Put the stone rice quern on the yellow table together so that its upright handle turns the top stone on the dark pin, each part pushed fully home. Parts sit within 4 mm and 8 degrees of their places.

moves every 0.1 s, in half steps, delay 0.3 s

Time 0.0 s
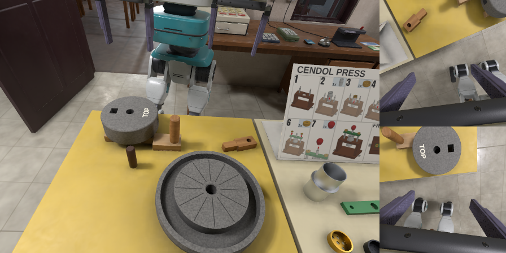C543 R458566407500600500403500525128e396507449 L539565408500600500403500525128e601480447

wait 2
L502498499500498500500
L508498498498494501500
L512496498498490501500
L516494496498486501500
L521492493499484503500e514502520
L526492492498480504500e518502524
L529492495498476504500e522506527
L532492496498474504500e523510528
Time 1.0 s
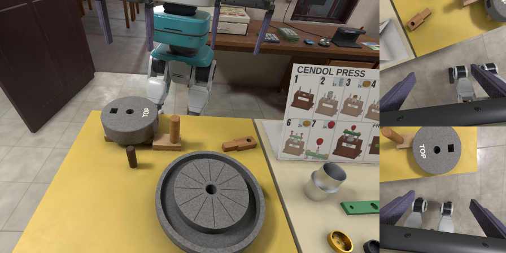C543 R458566407500600500403500525128e396507449 L541564407499600499402500518128e603481449

L532492496499470505500e526514529
L532490496500468507500e528516533
L535492496498466508500e529520534
L534496499499464510500e530526533
L532498503501464511500e530530532
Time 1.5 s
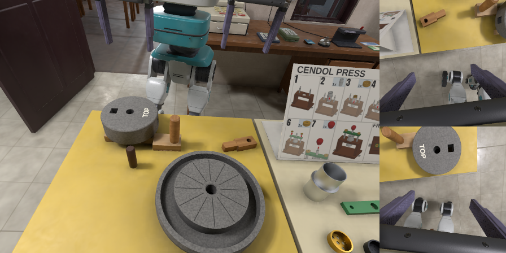C543 R458566407500600500403500525128e396507449 L549561406495600496400495495128e609483457

L527502503502464512500
L523504503503464514500
L517506506506464515500
L513510506509464516500e525544520
L506512506510466517500e526556513
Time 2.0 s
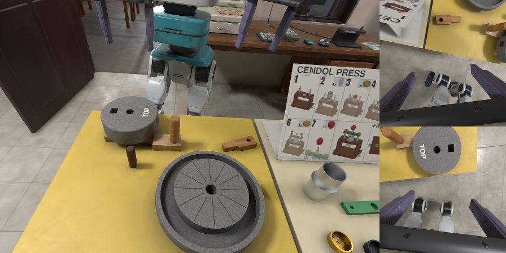C543 R458566407500600500403500525128e396507449 L558560406486599493409484462128e618492466

L497514506510468517500e523558508
L490516506512470516500e519558501
L481516506514472517500e515556494
L475514505514476517500e511558487
L469514506515478514500e507556480
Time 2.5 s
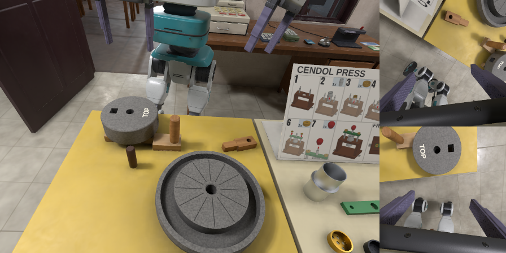C543 R458566407500600500403500525128e396507449 L560563407471596494431475433128e625505471

L463514507516482512500e502552471
L459512505518484511500e498546464
L457508506517486509500e495538459
L456506507516488504500
L456504507514490501500
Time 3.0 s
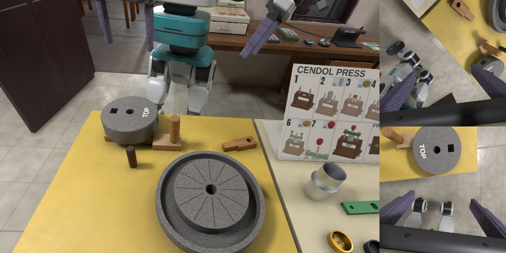C543 R458566407500600500403500525128e396507449 L553567409458591499452477415128e628520467

Re501500502 L457504506513492499500e485514453
L460502507514492497500e483504454
Re502498499 L460498507512490493500e477496448
Re502500499 L465500506509492488500e478490453
L473498506506492487500e476486458
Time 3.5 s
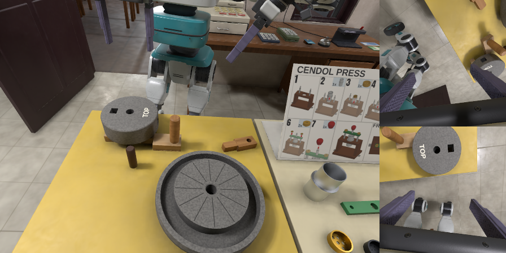C543 R458566407500600500403500525128e396507449 L541569411455589507462488408128e625529455

L480498505505492485500e476480463
L486498503504492484500e475472464
L488496500502490483500e478470469
L495496499499488482500e479466475
L499498498499488482500e479462480
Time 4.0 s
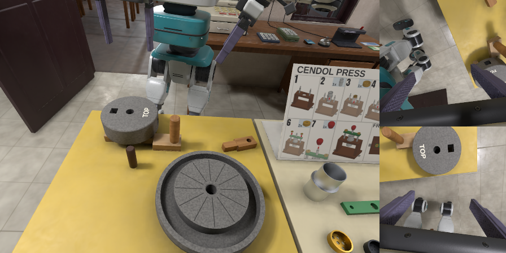C543 R458566407500600500403500525128e396507449 L533569412464593512470500405128e619526443

L502496496499488482500
L506494494497488483500e480464486
L508494493496488484500e484460493
L510494494496488484500e485464495
L512494493496490484500e485468495
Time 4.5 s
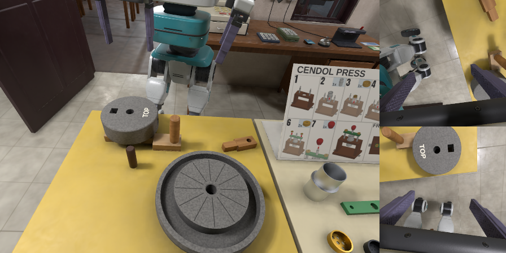C543 R458566407500600500403500525128e396507449 L531568412480597509481505402128e613517436

L512492493495490487500e487472498
L510494494494490490500e491476500
L510494494495492491500e494480501
L509494495496494493500e491482500
L507496496499494494500e493486500
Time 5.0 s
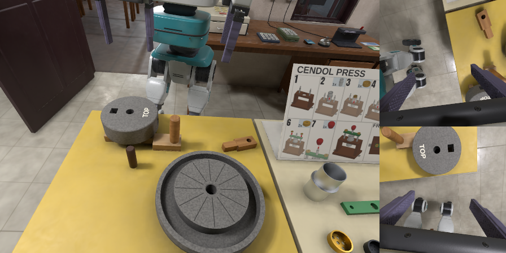C543 R458566407500600500403500525128e396507449 L534566410493600504493503400128e609507434

L503498498498496497500e496490500
L502500499
L502500499499500498500
hold
hold
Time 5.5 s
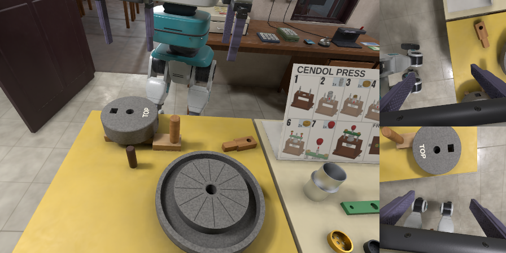C543 R458566407500600500403500525128e396507449 L536565409500600500499500400128e607503434

hold
B504500503
B515500511
B528500520
B541501528
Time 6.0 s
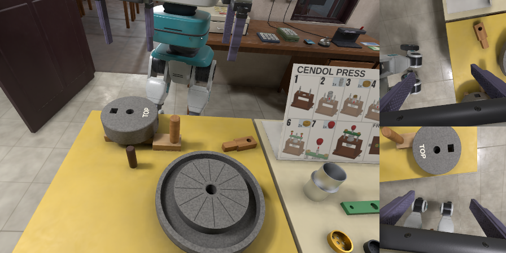C543 R458566407500600500403500525128e396507449 L537565409500600500499500400128e607502434

B550502535
B557502540
R502500499 B560502543
R502500499 L500500500 B561502543
B558503541
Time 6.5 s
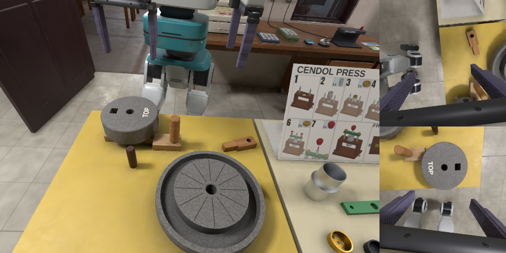C543 R463566387500600500401500517128e398507425 L541565396500600500507500400128e609502427

B553502537
B544502532
B533501524
B521500515
R498498504 B508500506
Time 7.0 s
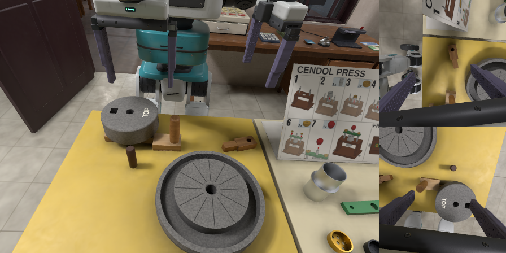C543 R477566351500600500400500501128e408507378 L553565372500600500523500403128e615502414

hold
hold
L500500500
R501502497
hold
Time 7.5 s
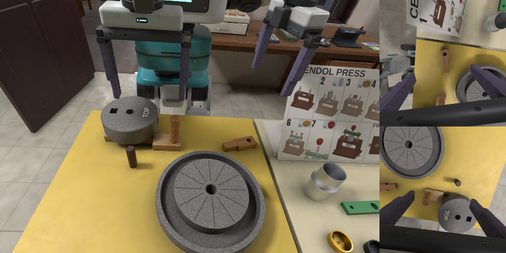C543 R483566341500600500400500496128e412507364 L558565366500600500528500404128e618502411

hold
R495512499497498499460
R488528495495494499460
R477550492488488500460
R468572488481480499500
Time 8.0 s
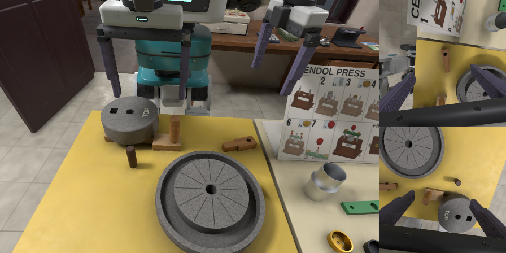C543 R483566341500600500400500496128e412507364 L558565366500600500528500404128e618502411

R459592484472470495460
R456602484468466493474
R460594486470470492500
R466580489477476492500
R478556494485484495500
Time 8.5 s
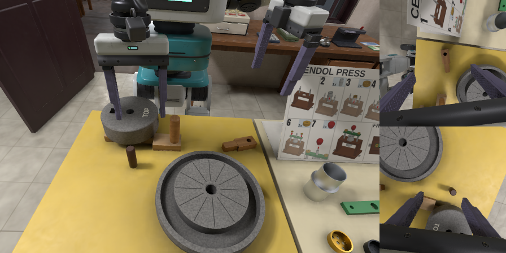C543 R476582338503599485402500480082e401514366 L558565366500600500528500404128e618502411

R486534496492492498500
R494514497
R497504499
R500500500500500500500
R500500500
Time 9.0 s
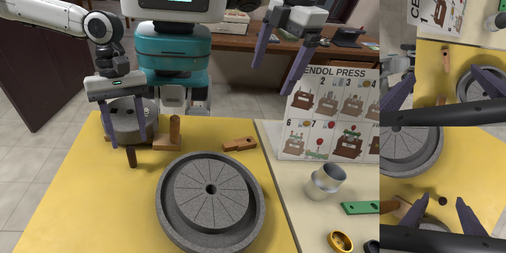C543 R468601336513594468408500461062e387526372 L558565366500600500528500404128e618502411

R500502500
R500514500
R500528500e505508497
R500538500e502512496
R499544498500500500460
R500542500500500500460
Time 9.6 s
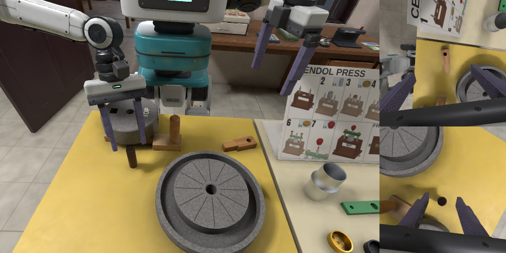C543 R468604336513594468408500461062e386527372 L558565366500600500528500404128e618502411

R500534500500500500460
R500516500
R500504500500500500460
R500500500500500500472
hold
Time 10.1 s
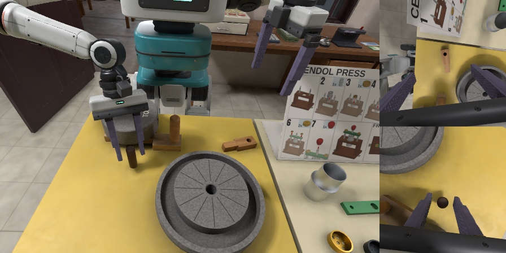C543 R468614336513594469408500461039e388531372 L558565366500600500528500404128e618502411

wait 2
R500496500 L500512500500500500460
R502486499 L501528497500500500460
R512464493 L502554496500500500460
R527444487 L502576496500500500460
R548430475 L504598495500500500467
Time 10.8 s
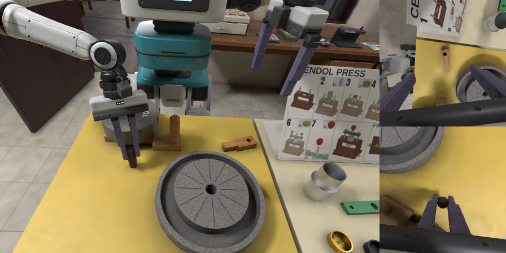C543 R468614336513594468408500461023e388532372 L558566366500600500528500404128e618503410

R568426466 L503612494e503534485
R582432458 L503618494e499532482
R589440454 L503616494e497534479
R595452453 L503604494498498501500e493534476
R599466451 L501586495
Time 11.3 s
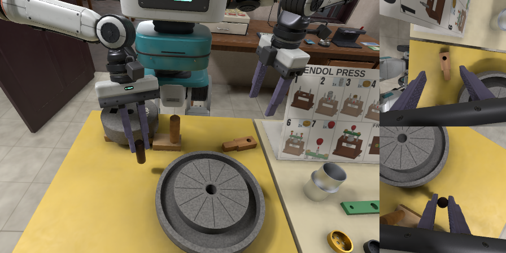C543 R478598330513594469408500461023e396524367 L558588364501600501528500404072e619510407

R599484448 L501560495
R599498448 L501536497e503530498
R587510455 L501514497
R571518464 L502504499
R549518472
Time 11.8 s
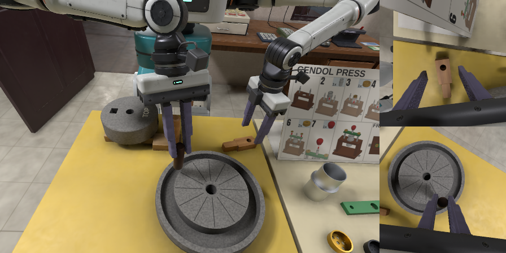C543 R504587317512594470408500461023e424520359 L559614363500600500529500404072e617518401

R527514482
R511506491
R503502498
hold
hold
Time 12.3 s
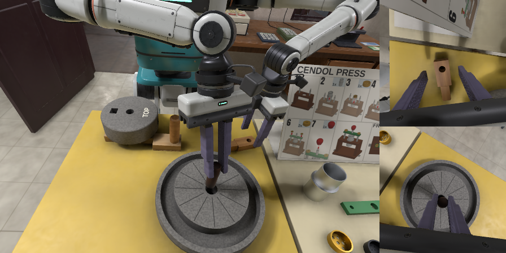C543 R521591309513594469408500461023e444524360 L559616363500600500529500404072e618521401

R499502498496500498500
R501502497492500498500
R501508497495500499500
R499516498
R499526498
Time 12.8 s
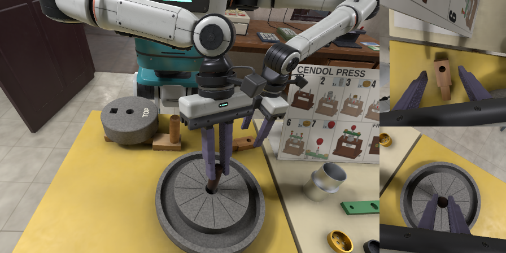C543 R522591308514593467408500461023e443524360 L559616363500600500529500404072e618521401

R500528500
R500530500
R500532500
R500528500
R500520500
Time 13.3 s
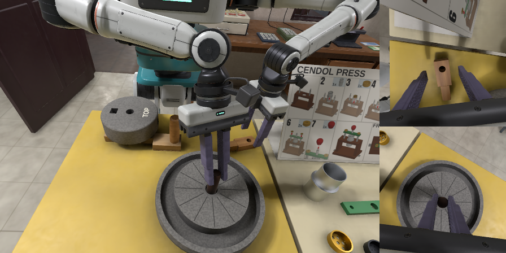C543 R522597308514593465408500461023e443526359 L559616363500600500529500404072e618521401

R500510500
hold
hold
R500506500500500500518 L500500500
hold
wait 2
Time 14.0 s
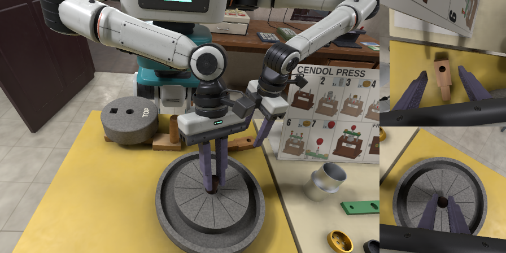C543 R522602308515593465408500461023e443529359 L559616363500600500529500404072e618521401

hold
hold
R500492500 L500506500
R500480500 L501518502500502500500
R500466500 L503528501
R500458500 L501536502
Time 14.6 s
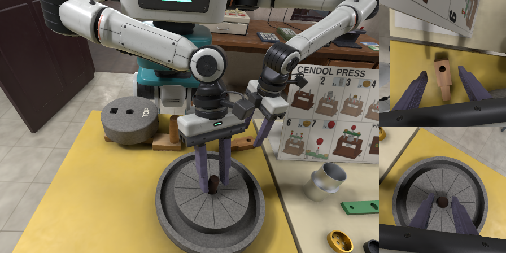C543 R522602308515593465408500461041e443530359 L559616363500600500529500404072e618521401

R499458498 L500538500500500500460
R500466500 L500532500500500500460
R502476499 L500522500500500500460
R500490500
L500502500500500500460
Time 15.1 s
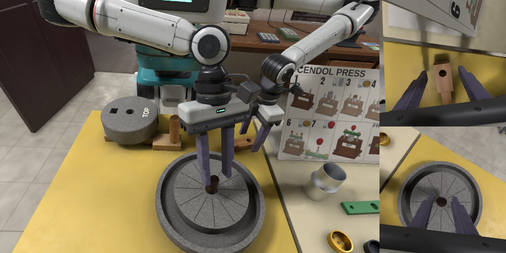C543 R522594308515593465408500461041e442525359 L559624363500600500528500404072e617524399

L500500500500500500490
L500500500500500500490
L500500500500500500490
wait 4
R491496508500500500493
R478494517503502501500 L500498500
R459488533505504501500 L500494500
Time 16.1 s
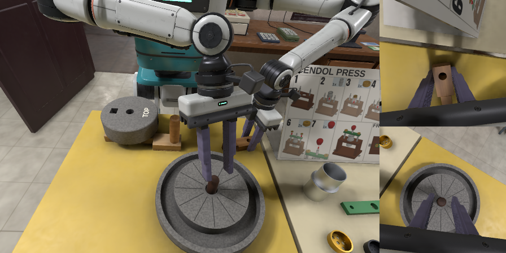C543 R522590308515593465408500461041e442524360 L559627363500600500528500404038e616525398

R440482548509506504500 L498486501
R421480563512510505500 L489464501500502500500
R408482573516512504500 L477442504500506500500
R402486579520514507500 L457426509500510500500e488462486
R402492579521516509500 L438418512500512500500
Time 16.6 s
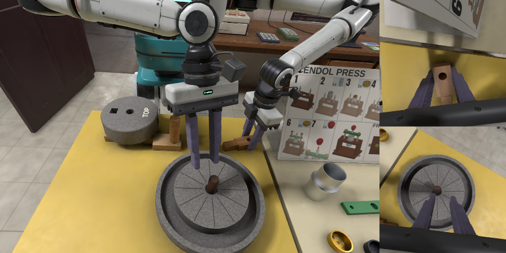C543 R513588315512594468407500464034e433521359 L559625363500600500528500404038e616525399

R403498581522516506500 L426418515500512500500
R401506582524516505500 L418426517502512499500
R401512582524516505500 L409434518502514499500
R405520580524516505500e422506533 L403442521501514502500e430460446
R407528579524516505500 L399458521501514502500e423464445
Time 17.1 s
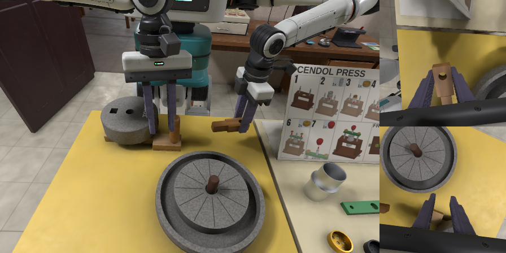C543 R487585336505598482403500476034e410517362 L546605366500600499519499402038e612516394

R407532579523514503500 L396474520501514502500e411472445
R408540578520514502500 L405490520501514502500
R414542575518512503500 L422502517501510502500
R425538566515510503500 L447506512499506503500
R436534553512508500500 L469506506
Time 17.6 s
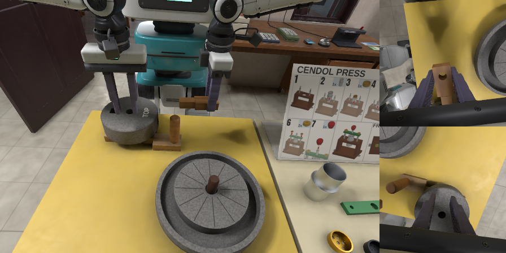C543 R461591357500600501400501491034e387520372 L519592371501600500506500400038e591505378

R455524537507504500500 L485504502
R473514522505502501500 L496502500500502500500
R489508509 L500500500
L500500500500500500500
R500500500
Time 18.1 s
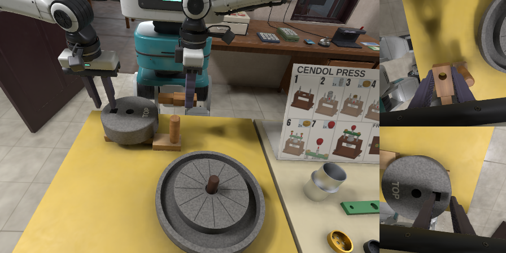C543 R442600373501599512400501499034e370527387 L506593374500600500501500400038e578505372

hold
R500500500
R500510500 L502506499
R501518502 L503514501
R501518502 L501526502
R500514500 L500534500
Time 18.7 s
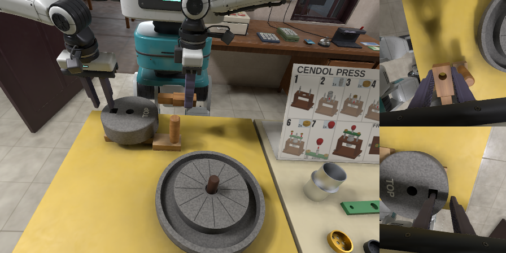C543 R440601374500599514400500500034e369527388 L506593374501600500500500400038e578505372

R500510496 L500540500
R500504491 L499544498
R499506494496500500500 L500546500
R499512498491500500500e496496505 L500544500e493520492
R499520498487500501500 L500540500e492516493
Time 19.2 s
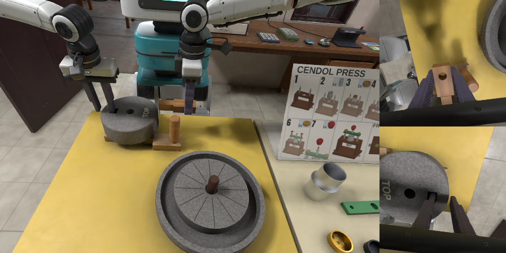C543 R441605374500599514400500500034e370529388 L506600374501600500500500400038e577509370

R500524500484500500500 L500536500
R500532500486500499500 L500528500
R500534500490500499500 L500520500
R500528500 L500510500
R501518502
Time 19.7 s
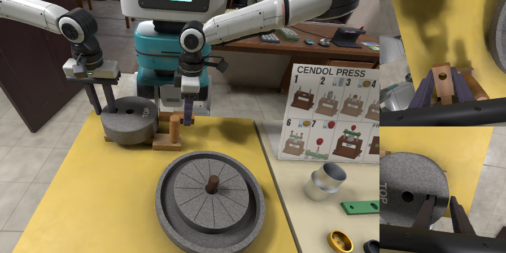C543 R440609374500600505400500499034e369529389 L506612374501600500500500400038e575515368

R501510502
L500500500
hold
R498500501498500501467
hold
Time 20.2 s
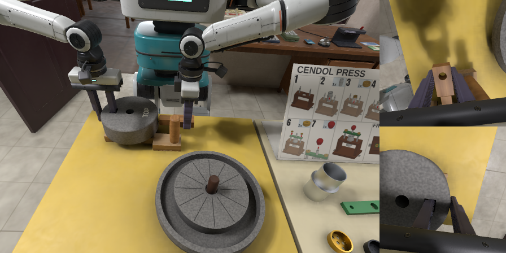C543 R441615374500600500400500499034e369532390 L506615374501600500500500400038e574517368

R500500500
hold
hold
hold
hold
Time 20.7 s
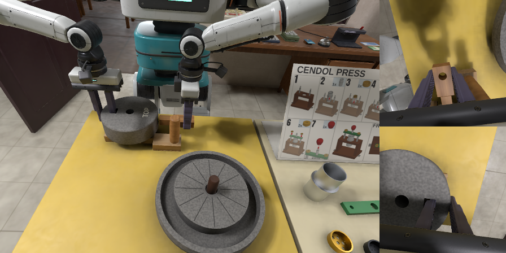C543 R441615374500600500400500500028e369532390 L506615374501600500500500400038e574517368

hold
L496500498
L491500496500502500500
L487500498
L484500500
L479500500
L474500499
L468498500
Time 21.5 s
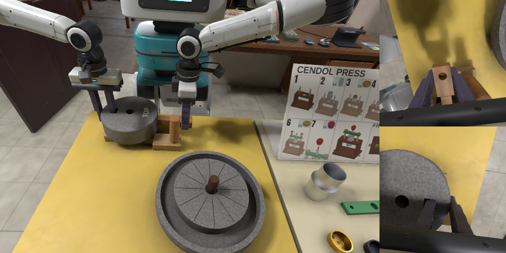C543 R441615374500600500400500500028e369532390 L504615374501600500499500400038e573518367

L466500501
L470500501
L475500500
L483500498
L490500499
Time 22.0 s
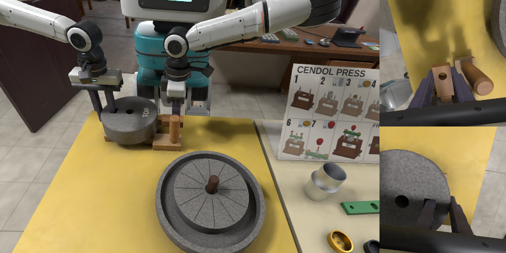C543 R441615374500600500400500500028e369532390 L496615374501600500499500400038e566519365

hold
hold
R500494500 L496492500
R500486500502500499500 L496484500
R500478500501500497500 L496476500500500500500
R500468500 L496468500
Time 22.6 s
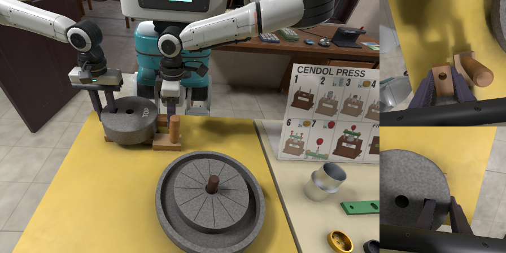C543 R441615374500600500400500500028e369532390 L494615374501600500499500400038e562519364

R502464499499500498500 L497466499498500501500
R503470501 L500472500
R503468501 L498482501
R503474501
hold
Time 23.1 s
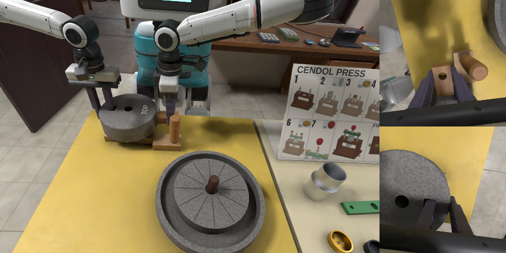C543 R440612374501600500400501500028e367531391 L493611374503600501499501400038e561517365

hold
R504482500 L500490500
R504474500 L500484500
R504458500 L500468500
R508442498 L503452498
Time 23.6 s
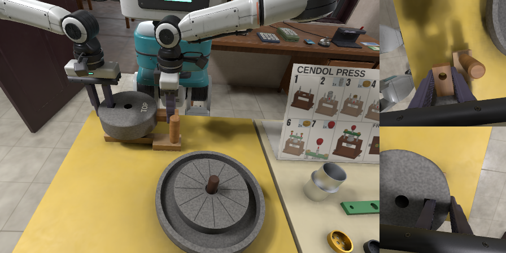C543 R440610374500600500400500500028e368530391 L493609374502600501499501400038e562516365

R513426490 L508434491e511458512
R522414483 L516424484
R533412470e522462474 L529422470
R547416457e535460461 L542426457
R558426444e547466453 L552436445
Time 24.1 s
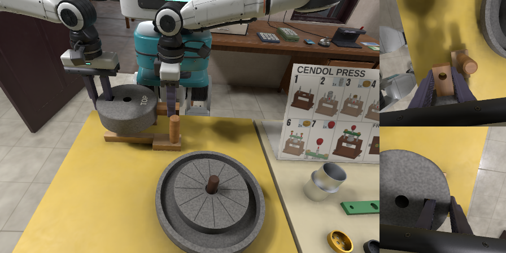C543 R441601373500600501400500500028e368527390 L494600373502600501499501400038e565511366

R563440437e555470450 L559450439
R567454432e562474451 L564462434
R570464433e564482454 L565472433
R571474432e567488457 L565482433
R570478430e569492460 L566488430
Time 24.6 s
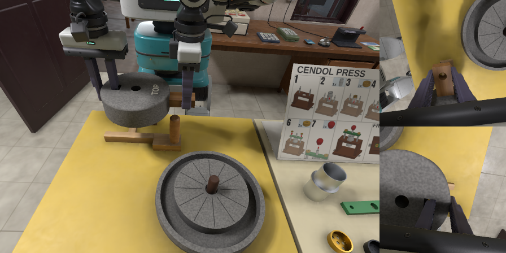C543 R453584360500600501400500500028e380518378 L506583360501600501499501400038e578504372

R570484430e571498464 L566492430
R570488430e572502468 L567496432
R570492430e576500472 L567500432
R570494430e579500478 L564502431
R570496430e584504482 L564504431
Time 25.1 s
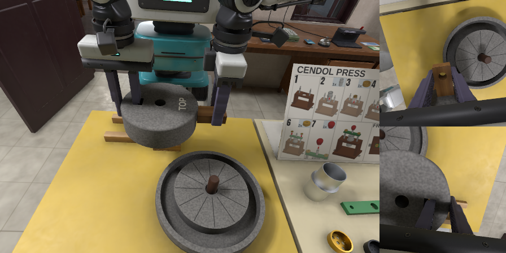C543 R471582341500600501400500500028e400516366 L524581341502600501499501400038e589507376

R570496433e587506487 L564504434
R564494438e586508493 L559504439
R558492444e582506499 L553502444
R547490453e571508503 L543500455
R536488463e560502507 L531498466
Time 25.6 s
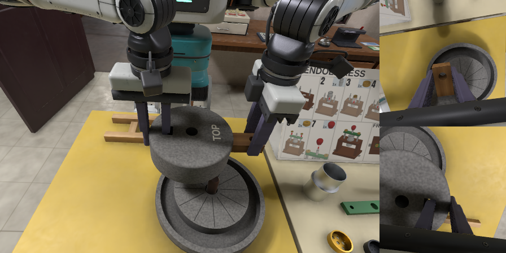C543 R489585322500600501400500499028e424519359 L543584322502600502499502400038e592512377

R524486477e541496507 L519494477
R515482487498500497500e522498506 L511492487
Re508494502
R503480501
hold
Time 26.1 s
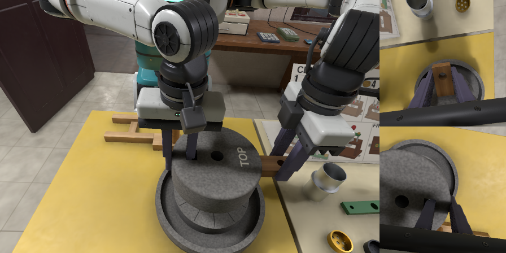C543 R501588310500600501400500500028e444522360 L554587310502600501499501400038e590515375

hold
R502486503498500497500 L498494504497500499500
R505492504 L499502505496500500500
R505498504498500497500 L499508505
R502498503498500497500 L498508504
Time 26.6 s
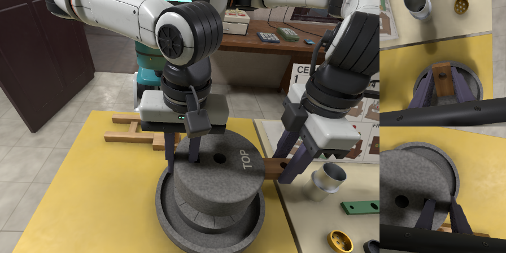C543 R502588309500600500400500500028e446522360 L555587309502600501500501400038e590515375

R499500503 L497508502
R501502502 L495510503
R501506502 L497516502
R502510503 L497520502
R502512503 L498522504
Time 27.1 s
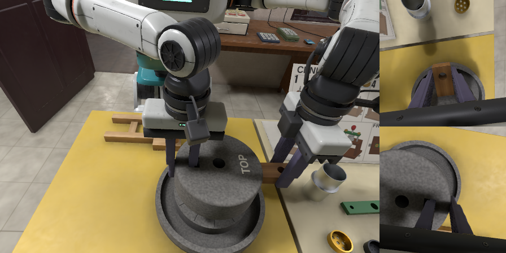C543 R502593310500600499400500500028e445524360 L555592309502600499500499400038e591517375

R502512503 L498520504
R501504502 L498514504
R501498502 L498508504
R502496503501500497500 L498510504
R504496502502500499500 L499512503501500502500
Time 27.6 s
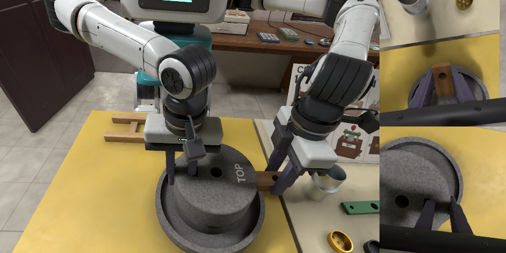C543 R502601309500600499400500500028e445528360 L555600309502600499500499400038e591521375

R504490502 L499506503
L499506503501500502500
hold
hold
R504502502500500500510 L501504502499500498519
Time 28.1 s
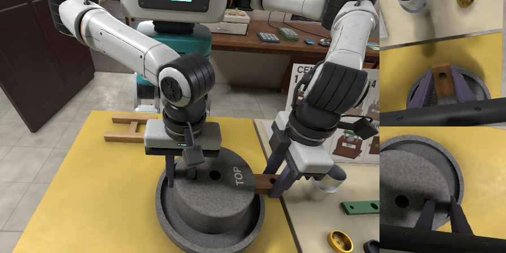C543 R502604310500600500400500500028e446530360 L555603309501600500500500400038e591523374

R504502502500500500505
hold
hold
hold
R497506502501500502500 L502504503
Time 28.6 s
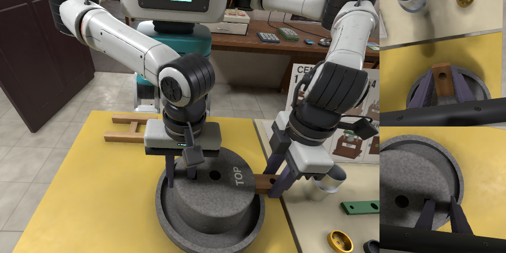C543 R502604310500600500400500500028e447530360 L555603309500600499499499400038e591523374

hold
R498500501 L501496502
R498490501 L501486502
R498476501 L500472500
R498464501 L497458502500502500500
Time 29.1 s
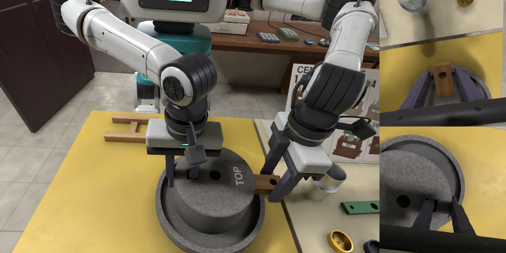C543 R502603310500600500400500499033e447530360 L555604310501600499499499400057e591523374

R500454500 L481438515500514500500
R495446503 L462428533503528501511
R469434511 L435442556502538499500
R438428517500500500527 L413468573500542500500
R409438522e393456499 L403488581500544500500e489480497
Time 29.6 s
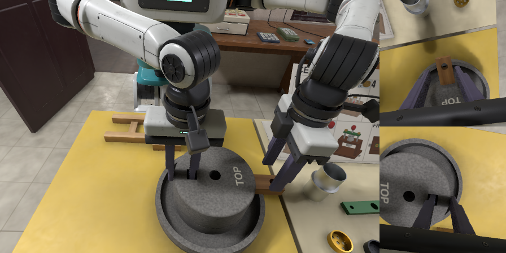C543 R502595310500600500400500499033e447526360 L552592312500600499492499400057e592519375

R394454528 L404500582503542501500e479484491
R389466531 L403506581503542501500
R389472531 L403508581501542502500
R399476528 L403512581501540502500
R414482524 L405514580503538501500
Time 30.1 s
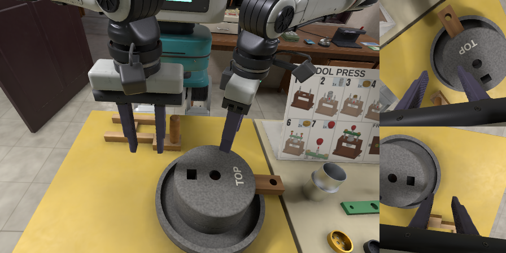C543 R481579315500600499400500499052e424516360 L528586332501600499454500411068e590512375

R440490516 L414514572503534501500
R465494511 L427512562501528502500
R485496506 L449508543501518502500
L468506525501510502500
L485504511
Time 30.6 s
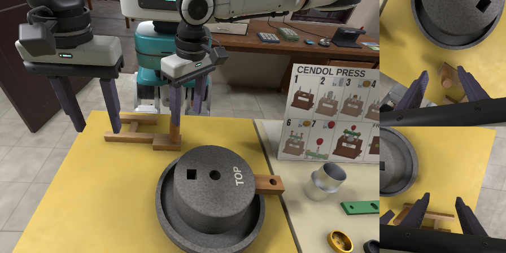C543 R459574321501600499400501499060e400514366 L503589353501600500425500433068e577512369

R500502500
hold
hold
L500512500e497498499
L502526499
L502538499
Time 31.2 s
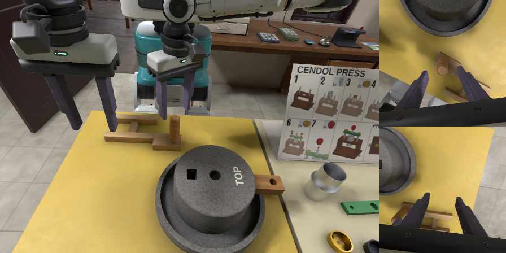C543 R458573322500600500400500499060e398514367 L497591358500600500421500439068e571513367

L501548502
L500552500
L500550500500500500460
L500542500500500500460
L500530500500500500460
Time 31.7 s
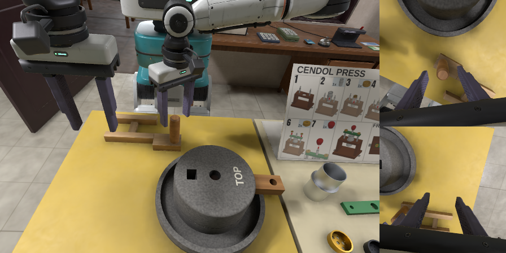C543 R458573322500600500400500499060e398514367 L497599358500600500421500439068e570516366

L500516500
L500504500500500500460
L500500500500500500460
L500500500500500500490
L500500500500500500490
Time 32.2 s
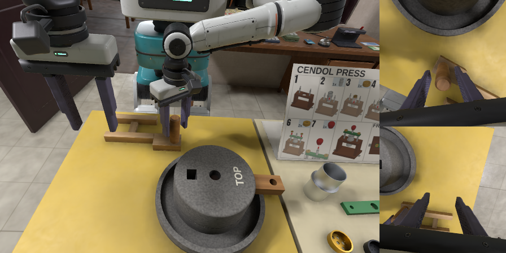C543 R458573322500600500400500499060e398514367 L497609358500600500421500439044e569521366

L500500500500500500490
hold
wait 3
L500492500
L500484500
L500472500
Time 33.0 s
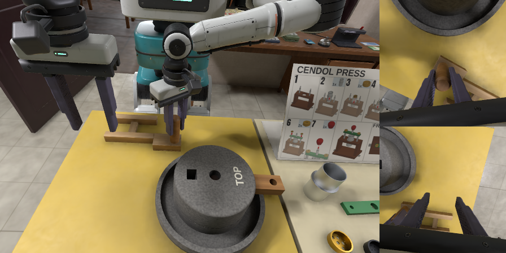C543 R458573322500600500400500499060e398514367 L497609358500600500421500439030e569521366

L501456497500498500500
L509428492500490500500
L521402484500482500500
L539396468500476500500e536446523
L557404454502470499500e544452528
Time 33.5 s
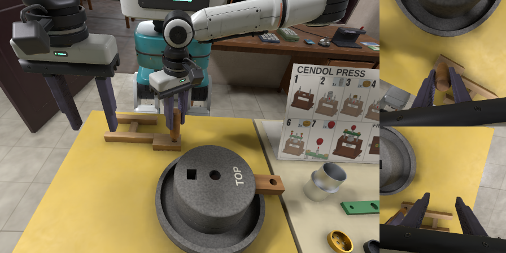C543 R458573322500600500400500499060e398514367 L497601358500600500422500437030e570518366

L571418443502466499500
L581432436499464498500
L588448429499462498500
L594464426499462498500
L597480424500462500500
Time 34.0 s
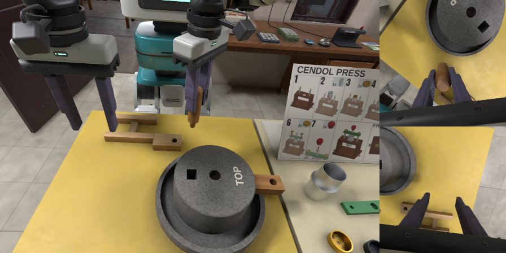C543 R458573322500600500400500499060e398514367 L512575346500600500442500419030e580506373

L598494421499460498500
L598510421499460498500e516506507
L594524423499462498500
L585530431499468498500
L571534443499476498500
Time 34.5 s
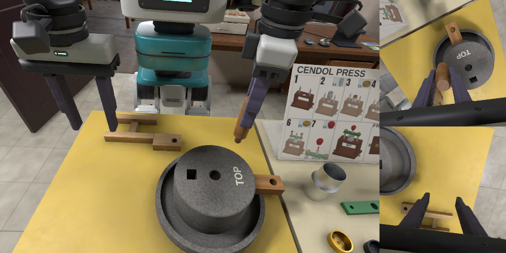C543 R458573322500600500400500499060e398514367 L538568326500600501476501403030e591506378

L548526459497484499500
L527516475496490498500
L512508489
hold
hold
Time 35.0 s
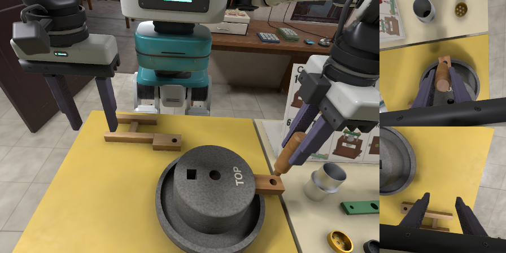C543 R458573322500600500400500499060e398514367 L557575310499600501500501400030e591511377

hold
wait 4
L488508500
L482518501
L488522500
L497518499
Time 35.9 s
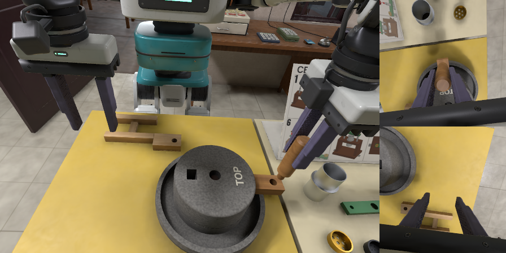C543 R458573322500600500400500499060e398514367 L558576310500600500501500400030e591511377

L500520500
L500522500
L500524500
L500524500
L500520500
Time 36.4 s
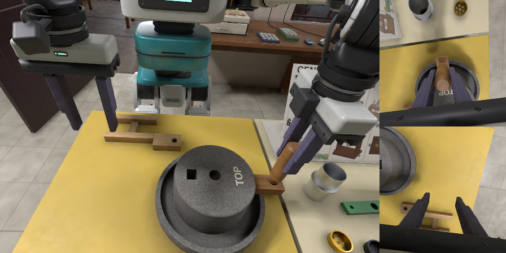C543 R458573322500600500400500499060e398514367 L555581310500600500501500400030e591513376

L500512500
L500506500
hold
hold
L500504500500500500518
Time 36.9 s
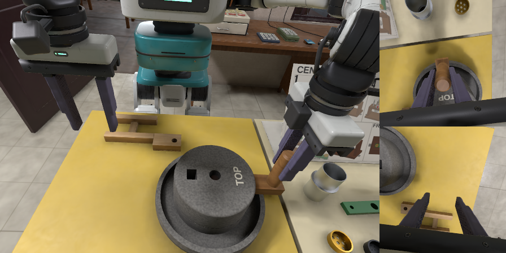C543 R458573322500600500400500499060e398514367 L555587310500600500501500400030e591516375

hold
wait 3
L500500500
L500496500
L500490500
L500480500
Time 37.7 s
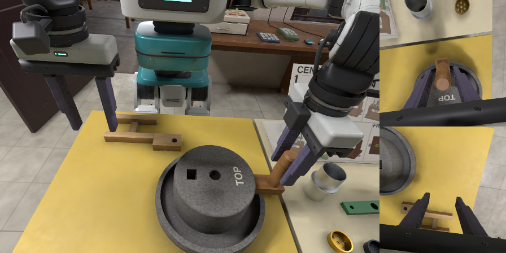C543 R458573322500600500400500499060e398514367 L555587309500600500501500400048e591516375

L500468500
L500458500
L498450501
L497442506500506500500
L495436519502514499500
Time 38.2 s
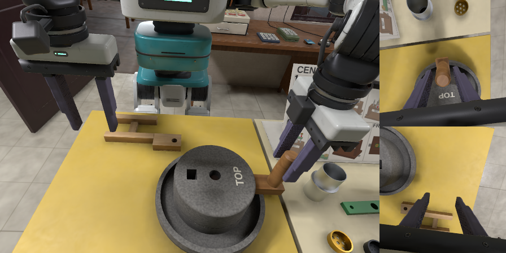C543 R458573322500600500400500499060e398514367 L555583310500600500501500400048e591514376

L488442548502526499540
L477462585500538500540e545476539
L473484610500546500540e555482547
L471498618501548502529
L470506609503544501500
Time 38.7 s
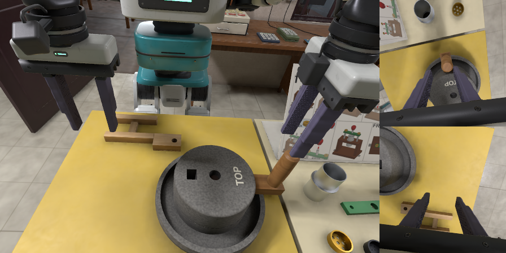C543 R458573322500600500400500499060e398514367 L554567315501600500490500401048e592507379

L474508595503536501500
L480508574503526501500
L487506549503516501500
L493504527503508501500
hold
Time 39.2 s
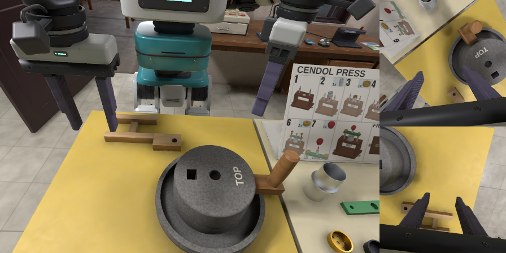C543 R458573322500600500400500499060e398514367 L546566344501600499451499413090e605506390

hold
hold
hold
hold
hold
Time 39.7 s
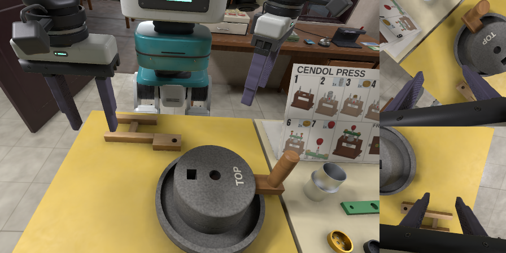C543 R458573322500600500400500499060e398514367 L544567351500600499444499417090e607506392

hold
hold
hold
hold
hold
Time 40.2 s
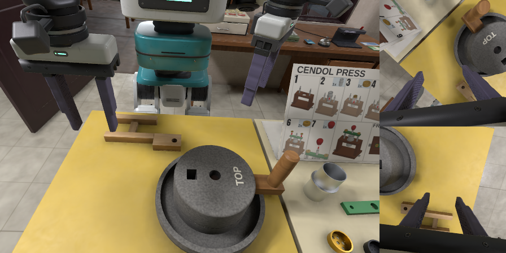C543 R458573322500600500400500499060e398514367 L544567351500600500444500417090e607507392

hold
hold
hold
hold
hold
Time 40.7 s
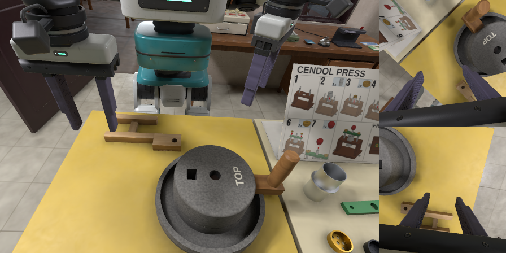C543 R458573322500600500400500499060e398514367 L544567351500600500444500417090e607507392

done
